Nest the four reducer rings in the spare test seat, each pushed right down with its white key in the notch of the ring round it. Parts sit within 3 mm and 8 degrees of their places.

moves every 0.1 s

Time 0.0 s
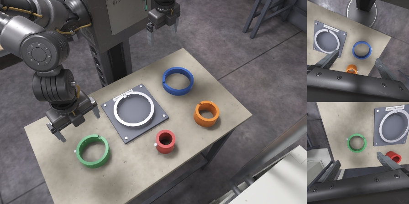C558 R447658324500600500574500567110e396566355 L512652417500600500574500567110e567578445

hold
hold
R500498500500500499500
R499496500500500498500
R499494499500499497500
R498492499499499495500
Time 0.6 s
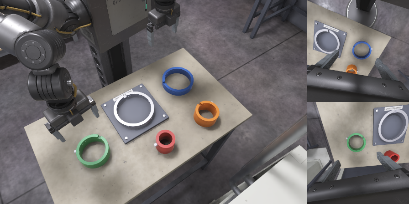C558 R447657324502600500574498567110e393567355 L512652417500600500574500567110e567578445

R498490498499499494500
R498488498499499492500
R498486498499498491500
R497484499499497490500
R497482499498497489500
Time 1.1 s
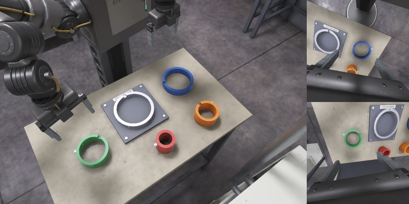C558 R446650323519598498570488570110e381570359 L512652417500600500574500567110e567578445

R498481499498497487500
R499480499498495486500
R499479500497494485500
R500477501496493484500
R502477502496493483500
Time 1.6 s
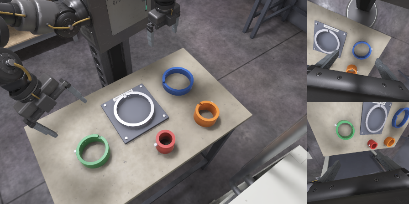C558 R445640323542591497559475577110e364580363 L512652417500600500574500567110e567578445

R503476502496492482500e470532505
R503478503496491481500e472536503
R505481504496491481500
R507488504498492481500
R510496504501492482500
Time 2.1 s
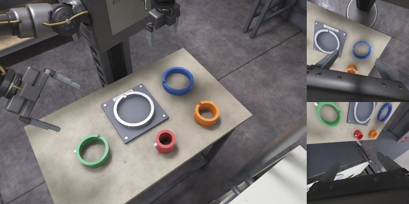C558 R448629324572569501534463586110e350601363 L512652417500600500574500567110e567578445

R516505504504492483500e496554482
R524514506508493485500e505555477
R533521510511492488500e516555470
R543524516513490491500e527553465
R552526522513488494500e538547461
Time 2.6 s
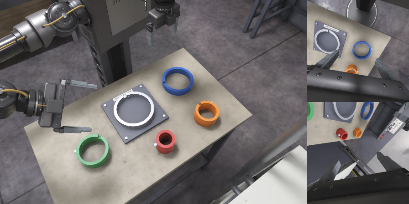C558 R464638330584549524511443581110e355629349 L512652417500600500574500567110e567578445

R559522530512486497500e549538461
R562518538510484500500e557526461
R562514545507483502500e563516463
R559510551503482504500e566504468
R555508556500481507500e571492472
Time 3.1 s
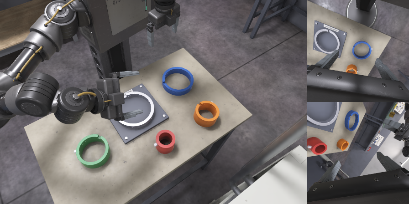C558 R495647352570547553489432573110e385641330 L512652417500600500574500567110e567578445

R548508557497482509500e572482476
R541509556494483510500e570475483
R533511554491484511500e568468491
R525513550489485512500e564462497
R519514545486487512500e561457504
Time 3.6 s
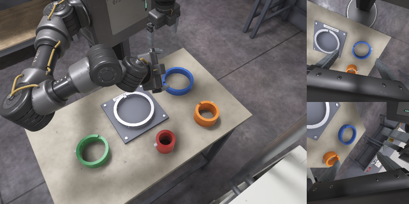C558 R513653380541566562480440577110e422627323 L512652417500600500574500567110e567577445

R513517537484489512500e555454510
R508517529483491512500e549452515
R505517521482492512500e546452520
R502517514481494511500e542454524
R500516507481495510500e536457526
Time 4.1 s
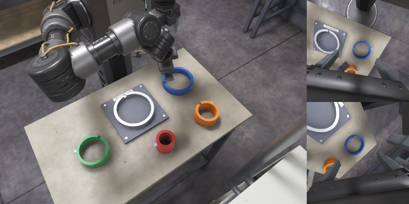C558 R517661392519588544478460589110e447603332 L512652417500600500574500567110e567578445

R497514502482497509500e529459527
R496512497482498508500e525463528
R496509494483499507500e521467527
R497506492485499506500e518472525
R497504491487500505500e514476523
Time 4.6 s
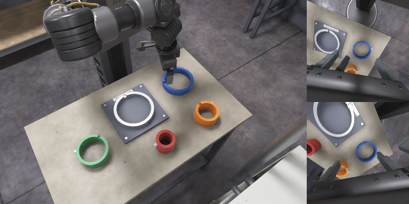C558 R515667390505599516479486597110e460585345 L512652417500600500574500567110e567578445

R497503491489500504500e511480520
R497502492491500503500e508484517
R498501493493500502500e506488513
R499501495495500501500
hold
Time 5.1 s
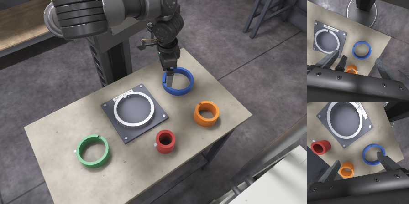C558 R514668386500600500479500598110e464578353 L512652417500600500574500567110e567578445

hold
R505507502500500500460 L507500505500497500500e506495510
R512515506500500500460 L517500510500493500500e512489521
R522526511499500500460 L530500518500488500500e519483536
R531535514499500500460 L540499524500484500500e524481548
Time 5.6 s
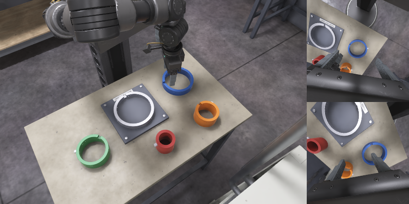C558 R520676389500600500479500598071e471582355 L520652422500600500566500575110e571574453

R535543515500500500460 L547499529500481500500e528485555
R534548514500500500500 L550499531500479500500e530491558
R527550511 L551500532500478500500e531500558
R520548509 L552500532500478500500e529505557
R512538506 L552500532500479500500e522504559
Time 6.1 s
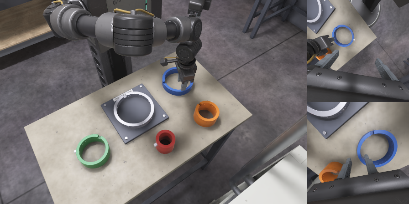C558 R534700395499600500479500598038e490599362 L546652438500600500533501594110e586571483

R506527502 L552499532501478500500e513500560
R501514500 L551499532501478499500e508501558
L549499531500479499500e504502554
R499500500 L547500529500480499500e504506547
L544499526500482499500e505510538
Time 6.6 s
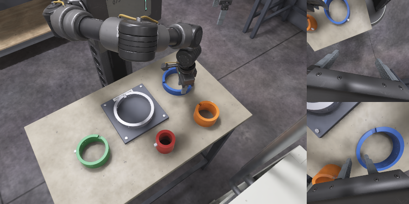C558 R535705395500600500479500598038e493605362 L569652453499600500499500600110e591573512

L534500520501486499500e502507527
L523499513501490499500e497500518
L511499506e495496508
L503498501
hold
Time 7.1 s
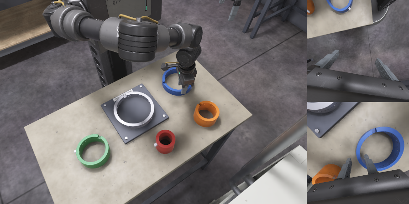C558 R535705395500600500479500598038e493605362 L580652459500600500484500599110e591574521

hold
R501506501
R501512502
R500515502
R500514501501500500461
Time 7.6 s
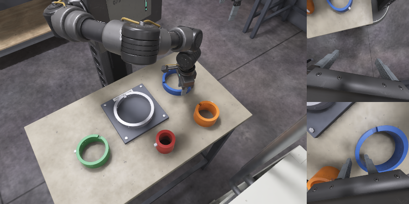C558 R535710396500600500479500598038e494608363 L580652459500600500484500599110e591574521

R500508500
L500500500
R500500500
hold
hold
R500498500
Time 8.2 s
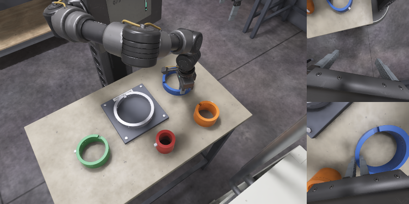C558 R535711396500600500479500598011e494610362 L580652459500600500484500599110e591574521

R500490500
R498480499500499500500
R492471494500494500500
R484467488501488500500e480472490
R474473480502480500500e471472482
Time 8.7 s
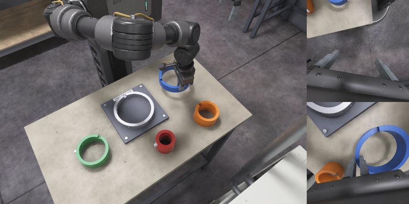C558 R531699392500600500467500594011e489601360 L580652460500600500484500599110e591574521

R466483473502474501500e466479476
R460491469502469502500e463486473
R458495467503467502500e461489474
R457498466502467502500e460491475
R458499467502468502500e462493478
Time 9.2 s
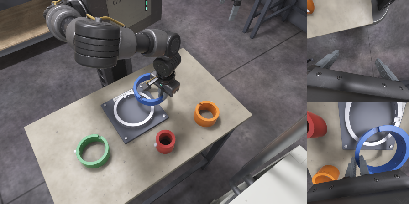C558 R510696376497600502422496562011e470593347 L580652459500600500484500599110e591574521

R462502470501470502500e467496482
R468505475501475502500e474499486
R478509483501483502500
R488511490500490501500
R495509496500496501500
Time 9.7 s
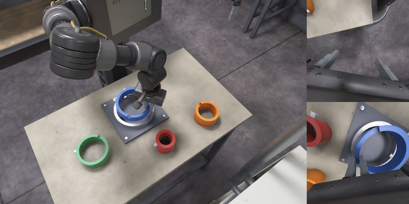C558 R498700366494600502406494532011e458594340 L580652459500600500484500599110e591574521

hold
hold
hold
R500500501500500501500
R500503501500499502500
R500505500500499502500
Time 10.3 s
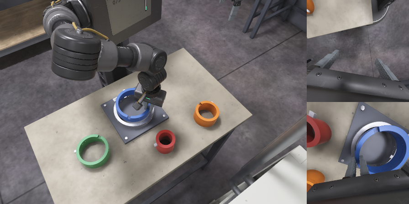C558 R498701366493600502406493532011e459595340 L580652459500600500484500599110e591574521

R500505500
R501504500
R501504500499500499500
R500504500499500497500
R499505501499500497500
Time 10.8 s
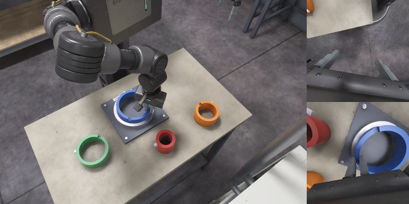C558 R499703366493600501405493531011e460597339 L580652459500600500484500599110e591574521

R499505501499500497500
R499505500499500498500
R499504500
R499504501
R500504500
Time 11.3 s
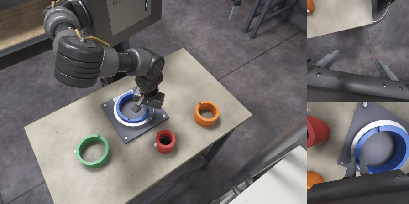C558 R498706366498600500405498531011e460599338 L580652459500600500484500599110e591574521

R500504500
R500504500
hold
hold
R500502500500500500526
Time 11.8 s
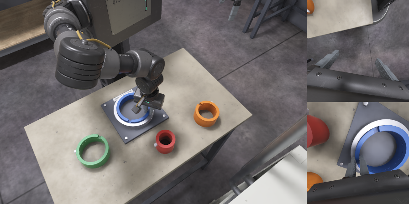C558 R498707366498600500405498531011e460600338 L580652459500600500484500599110e591574521

hold
R499501500
R499498500
R499491499500501500500
R496483496500503500500
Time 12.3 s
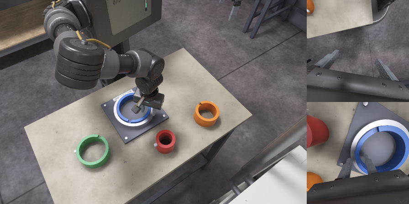C558 R498707366498600500405498532037e459600338 L580652459500600500484500599110e591574521

R488481488500509499500e477484497
R478484480500515499500e465489491
R469488470500522500500e452503483
R463493464501527500500
R460496460501529500500e440514483
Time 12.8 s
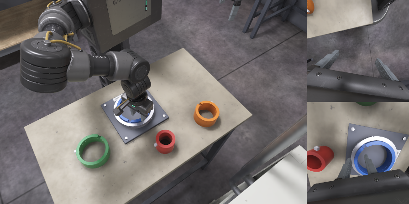C558 R486699354499600501419499559037e439597332 L580652459500600500484500599110e591574521

R459497460500530500500e441516487
R459498460499530500500
R459499460499530500500
R460500460499530500500
R460501460500530500500
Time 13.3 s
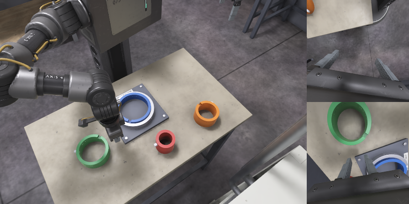C558 R465698333500600501461499592037e409605328 L580652459500600500484500599110e591574521

R460502460500530500500e458510505
R460502460499529500500e461508507
R464503464499526500500
R470505470499522501500
R479508478499516501500
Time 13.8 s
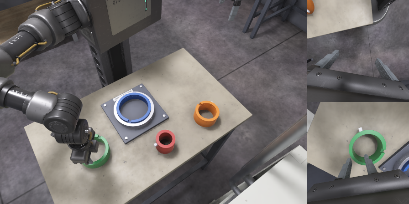C558 R446700314501600501509499600037e391610331 L580652459500600500484500599110e591574521

R488510487499510500500
R495507494
hold
hold
R500500501
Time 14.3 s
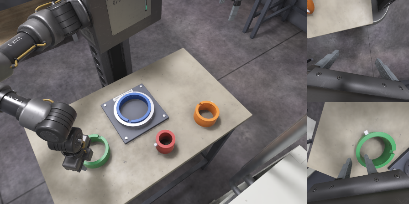C558 R443703310501600500518500598037e389613331 L580652459500600500484500599110e591574521

R500501501500500501500
R500506501
R501511501
R501513501
R500511501500500501462
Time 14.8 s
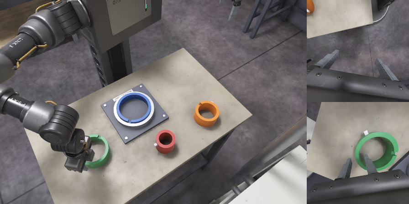C558 R443706311500600500518500598037e390614330 L580652459500600500484500599110e591574521

R500507500
hold
hold
hold
hold
R500498501
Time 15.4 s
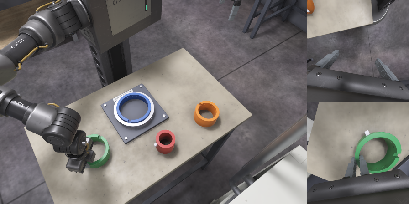C558 R443708311499600500518500598012e391615330 L580652459500600500484500599110e591574521

R500490501
R501480502500499499500
R507469507501496500500
R514464514501491500500
R524468524501483500500
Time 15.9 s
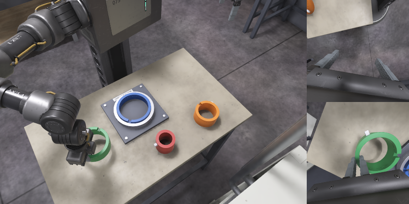C558 R446697313500600500512500599012e391610331 L580652459500600500484500599110e591574521

R532478533502477500500
R538486539502473500500
R540492542502472500500e539483496
R541495543502471501500e546482497
R542496544503470501500e550485498
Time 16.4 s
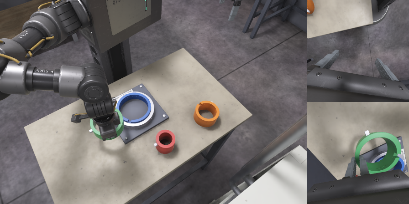C558 R464690333498600502466498594012e408601329 L580652459500600500484500599110e591574521

R542498545503470501500e552489500
R542499544502471500500e554490503
R541500543502471501500e557491506
R540501542502471501500e557493509
R536503538502474501500e553496512
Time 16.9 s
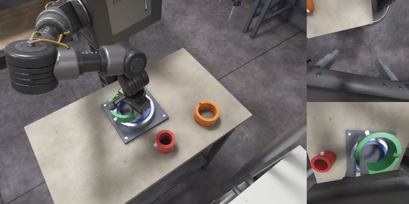C558 R487691357495600503420494560012e436596332 L580652459500600500484500599110e591574521

R531505533502478501500e546499512
R520509521501485501500e533504508
R512512512501491500500e521507504
R505508505
R501503501500499500500
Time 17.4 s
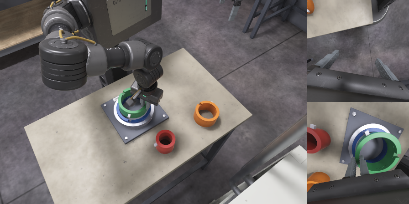C558 R495695365494600503410493543012e452598335 L580652459500600500484500599110e591574521

hold
hold
R499499501
R499501500500499501500
R498503500
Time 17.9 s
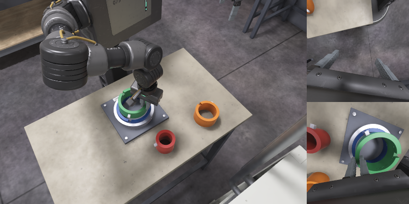C558 R495695365493600503410493542012e453598336 L580652459500600500484500599110e591574521

R499505500499499501500
R501504500
R502503500499500499500
R500503500499500497500
R498504501499500497500
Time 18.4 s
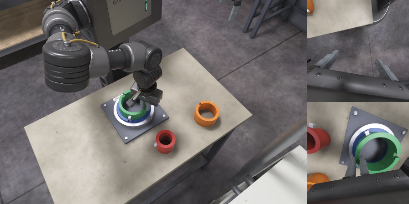C558 R495698365496600501409496542012e453599335 L580652459500600500484500599110e591574521

R498504501499500497500
R498505501499500498500
R499505500
R499505500
R499505500500500500500
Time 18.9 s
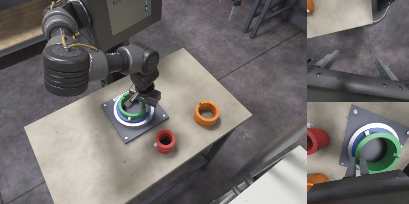C558 R495701365498600499409499542012e453602334 L580652459500600500484500599110e591574521

R499505500
R499505500
R500505500
R500506500
R500505500
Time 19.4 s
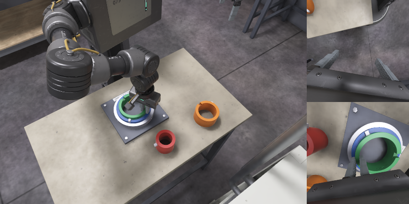C558 R495704365499600499409499542012e453604333 L580652459500600500484500599110e591574521

R499505501
R499504501
hold
hold
R500501500500500500526
hold
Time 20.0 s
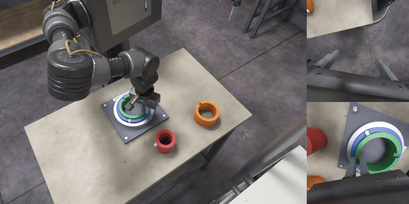C558 R495705365499600499409499542016e454605333 L580652459500600500484500599110e591574521

hold
R500498500
R502491500500502500500
R507484499500505500500
R517484498500511500500
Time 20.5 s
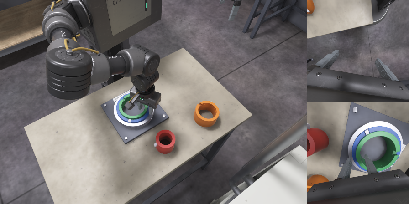C558 R496702365499600499411499545038e453603334 L580652459500600500484500599110e591574521

R528487496500519500500
R539492494500526500500e524496512
R547495492500531500500
R550497492500533500500
R550498492500535499500
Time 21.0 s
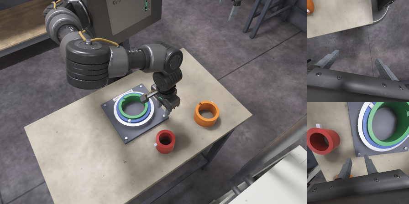C558 R516698362498600500440499580038e466603340 L580652459500600500484500599110e591574521

R550499492500534499500
R551499492499534499500
R551500492499534499500
R550501492499534500500
R547502492499532499500e537513531
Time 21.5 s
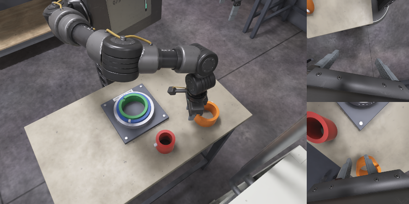C558 R542697358499600500498500600038e485609352 L580652459500600500484500599110e591574521

R540503493499527499500
R529504495499520499500
R519506497500513499500
R510505497499507499500
hold
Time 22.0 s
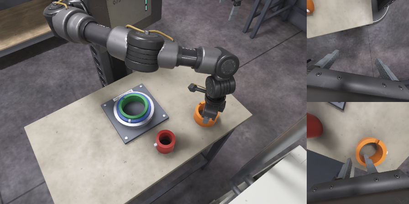C558 R556699356500600500531500595038e496616363 L580652459500600500484500599110e591574521

R500500499500500500500
R499500500
hold
hold
hold
R500505500
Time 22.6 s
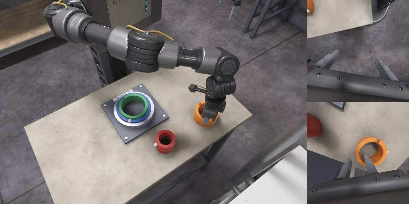C558 R556700356500600500531500595038e497616363 L580652459500600500484500599110e591574521

R500511499
R500515499
R501513499499500500462
R500508500
hold
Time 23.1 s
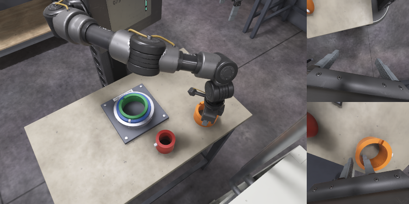C558 R556705355500600500531501595029e497620363 L580652459500600500484500599110e591574521

hold
R500500500
hold
R500498500
R500490500
R499480500500499500500
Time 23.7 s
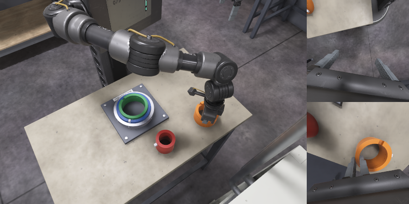C558 R556704355500600499531501595012e497619363 L580652459500600500484500599110e591574521

R493469502501495500500e490470496
R485463503501490500500e482462490
R473466505501483500500e472463481
R463476507502477500500e465470474
R455485508502471500500
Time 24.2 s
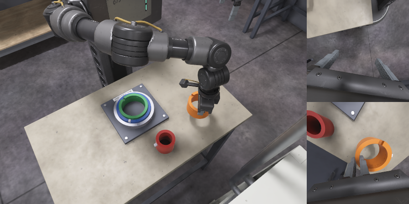C558 R549690357500600500513500599012e486603356 L580652460500600500484500599110e591574521

R451490508503468500500
R449493509503467501500
R449495510502467501500
R449497510502467501500e464485484
R449498509502467501500e464490484
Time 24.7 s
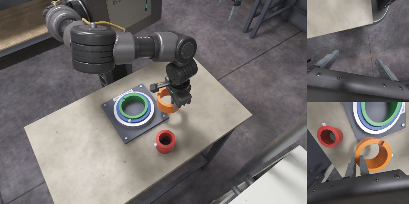C558 R524686361499600502458498591012e466594344 L580652459500600500484500599110e591574521

R449499509502466502500e466494485
R449500508502467502500
R454501508501470502500
R461503507501474502500
R472506505501481502500
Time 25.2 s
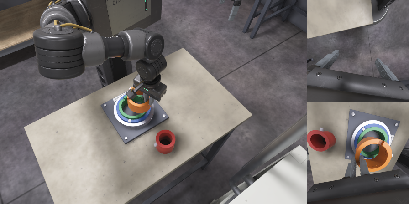C558 R497687366495600502413494550012e451592338 L580652459500600500484500599110e591574521

R483508503501489501500
R493506501501495501500
hold
R499500500
hold
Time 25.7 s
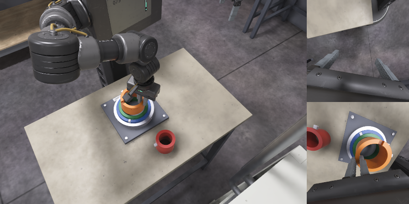C558 R492689366494600503409493540012e449593336 L580652459500600500484500599110e591574521

R499500501
R500502501
R500504502499499500500
R500505502499498500500
R500504501
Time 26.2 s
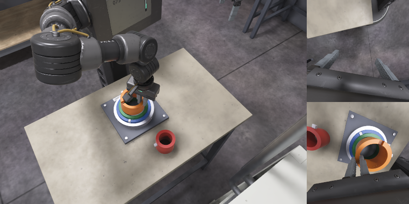C558 R492691367494600502408494539012e450594336 L580652459500600500484500599110e591574521

R501502500
R501502499500500499500
R500503500499500497500
R498504501498500496500
R497503501498500496500
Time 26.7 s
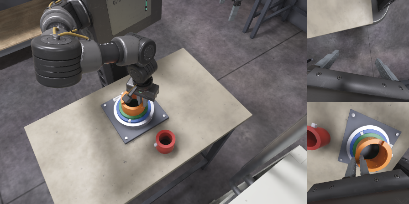C558 R492693367498600500408498539012e449595335 L580652459500600500484500599110e591574521

R498504501
R499504501
R500505500
R500505500
R500505501
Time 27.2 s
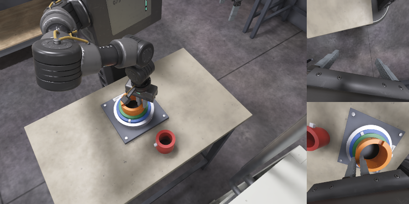C558 R492695367500600499408500539012e449598334 L580652459500600500484500599110e591574521

R499505501
R500505500
R500505500
R500504500
R500504501
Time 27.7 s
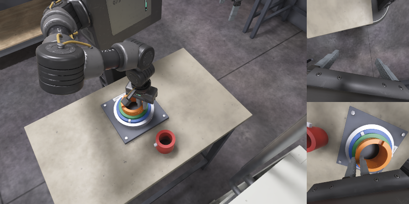C558 R492698367500600499408500539012e450600334 L580652459500600500484500599110e591574521

R500505501
R499505500e502501500
R499505500
R500505500
R500505500
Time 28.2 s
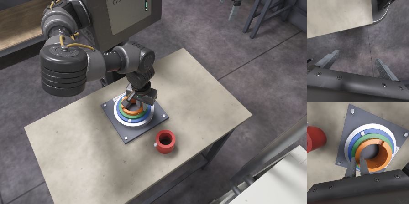C558 R492701367500600499408500539012e451602334 L580652459500600500484500599110e591574521

R500504500
R500503500
hold
hold
hold
R500502500500500500526
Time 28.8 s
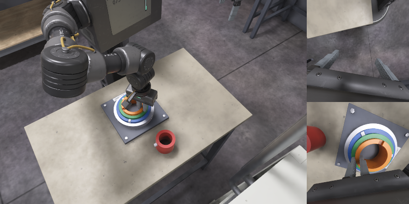C558 R492702367500600500408500539012e452602333 L580652459500600500484500599110e591574521

hold
hold
R500499500
R501492499
R503485496
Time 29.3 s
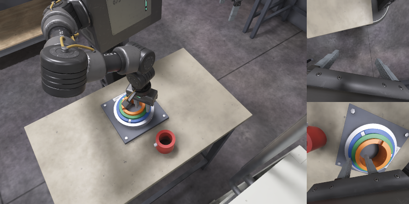C558 R492700367500600500408500539038e451602333 L580652459500600500484500599110e591574521

R512482484500499500500
R523485472500498500500
R532490462500498500500e504496503
R536495457500497499500e511499505
R537497455500497499500e516503505
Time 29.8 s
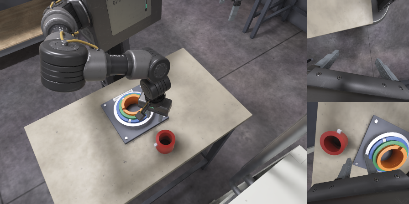C558 R504695352500600500407500536038e452599335 L580652459500600500484500599110e591574521

R537499456500497500500e521505506
R534500459500497500500e525506508
R531502463499497499500e525507509
R523505473
R514507483
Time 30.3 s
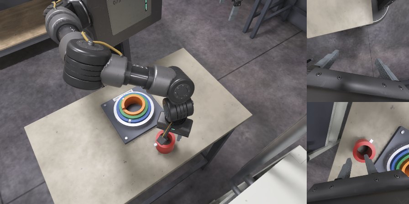C558 R522696332500600500405500531038e463602339 L580652459500600500484500599110e591574521

R506505492
hold
hold
hold
R500506500500499500500
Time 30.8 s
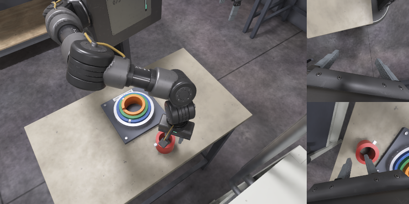C558 R522697331501600500405501531038e465603339 L580652459500600500484500599110e591574521

R500513500
R500516500
R500513500500500500462
R500508500
hold
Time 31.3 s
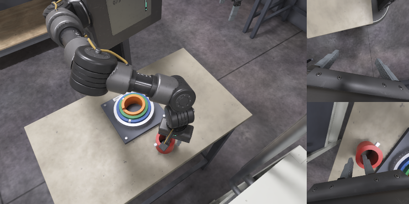C558 R523703330500600500405500530021e466607338 L580652459500600500484500599110e591574521

hold
hold
hold
R500498500
R500491500
R499481501
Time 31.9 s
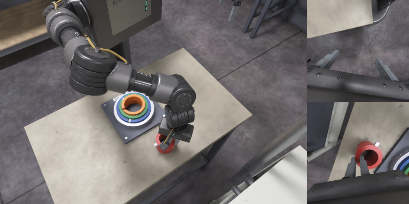C558 R523702330500600500405500530013e466607338 L580652459500600500484500599110e591574521

R497466503
R494456508501499501500
R483456520501498502500e483467505
R473465533501497502500e476470502
R466477541501496502500e472476499
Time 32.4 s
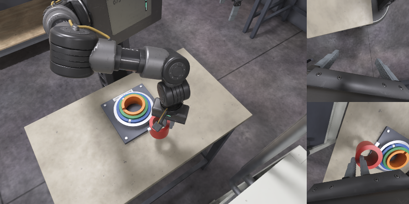C558 R515682340499600500404499527013e458593340 L580652459500600500484500599110e591574521

R462487545501496503500
R460493547501495503500
R461497547501495503500
R464501544501496503500e488494500
R468505539501496503500e494495501
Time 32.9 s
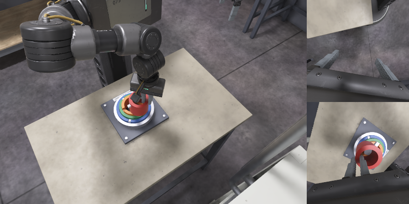C558 R495680363495600500402495520013e447587339 L580652459500600500484500599110e591574521

R477509528
R487512516
R494509507
R499504502501499501500
R500500501
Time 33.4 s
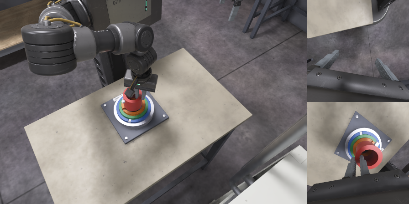C558 R490684369493600501402493518013e447588338 L580652459500600500484500599110e591574521

hold
hold
hold
R500501500500501500500
R500503501499502500500
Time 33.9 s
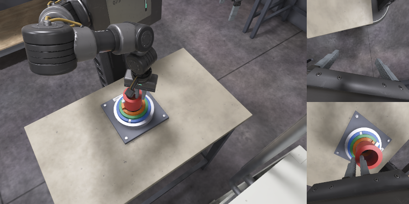C558 R490684369493600501402493519013e447589338 L580652459500600500484500599110e591574521

R499504501499503500500
R500504501
R502503500
R501502500499500498500
R499502500499500496500
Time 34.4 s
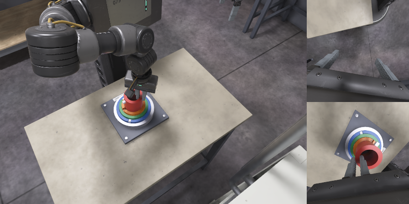C558 R491686369495600500402495521013e449590338 L580652459500600500484500599110e591574521

R497502501499500496500
R497502501500500496500
R498504500
R499505500
R500505500
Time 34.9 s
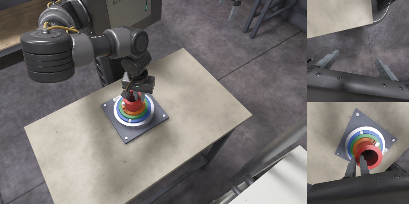C558 R490688370500600500402500521013e446592336 L580652459500600500484500599110e591574521

R500505500
R499505500
R499505500
R500504500
R500504500
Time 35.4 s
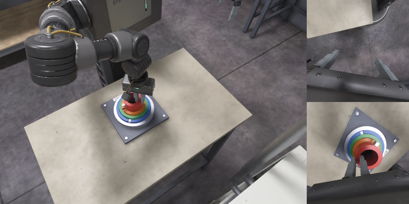C558 R490691370500600500402500521013e447594335 L580652459500600500484500599110e591574521

R500505501
R500505501
R500505500
R500505500
R499505500
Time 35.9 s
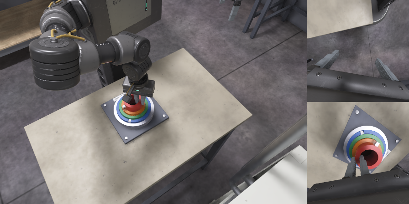C558 R490694370500600500402500521013e448597335 L580652459500600500484500599110e591574521

R499504500
R500504500
R500505500
R500505500
R500505500
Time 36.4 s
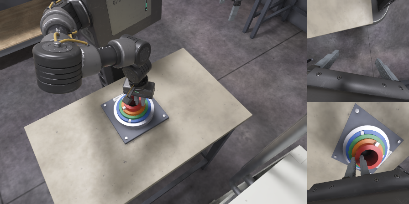C558 R490696370500600500402500521013e449599334 L580652459500600500484500599110e591574521

R500505500
R500505500
R500505500
R500505500
Re502499501
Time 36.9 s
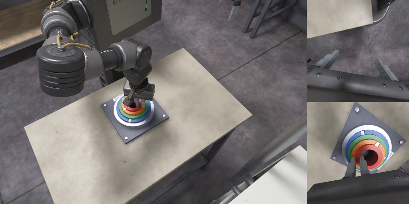C558 R490699369500600500402500521013e450601333 L580652459500600500484500599110e591574521

hold
hold
R499500500500500500525
hold
hold
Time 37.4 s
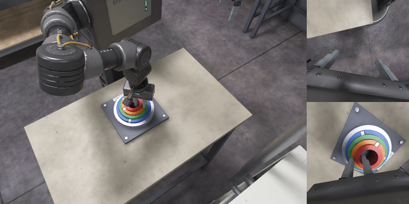C558 R490699369500600500402500521031e450600334 L580652459500600500484500599110e591574521

R500498501
R500491501
R500482500499500500540
R500468500500500500540
R500457501500500500540
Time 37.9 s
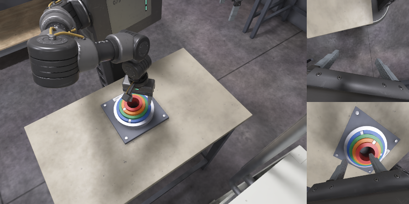C558 R490690370500600500402500521073e448595335 L580652459500600500484500599110e591574521

R500451501500500500540e480464512
R499453501500500500529e481466514
R500462500
R500475500
R500488500
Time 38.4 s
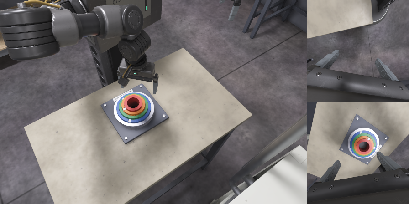C558 R490671370501600499402501521110e439581341 L580652459500600500484500599110e591574521

hold
hold
R500500500
hold
hold
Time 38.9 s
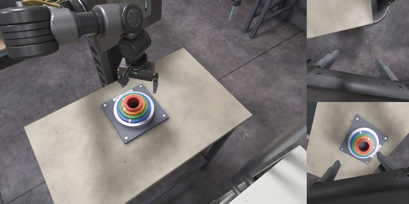C558 R490670370500600499402501521110e439580341 L580652459500600500484500599110e591574521

hold
hold
hold
hold
hold
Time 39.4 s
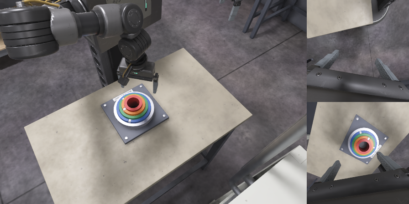C558 R490670370500600499402501521110e439580341 L580652459500600500484500599110e591574521

done
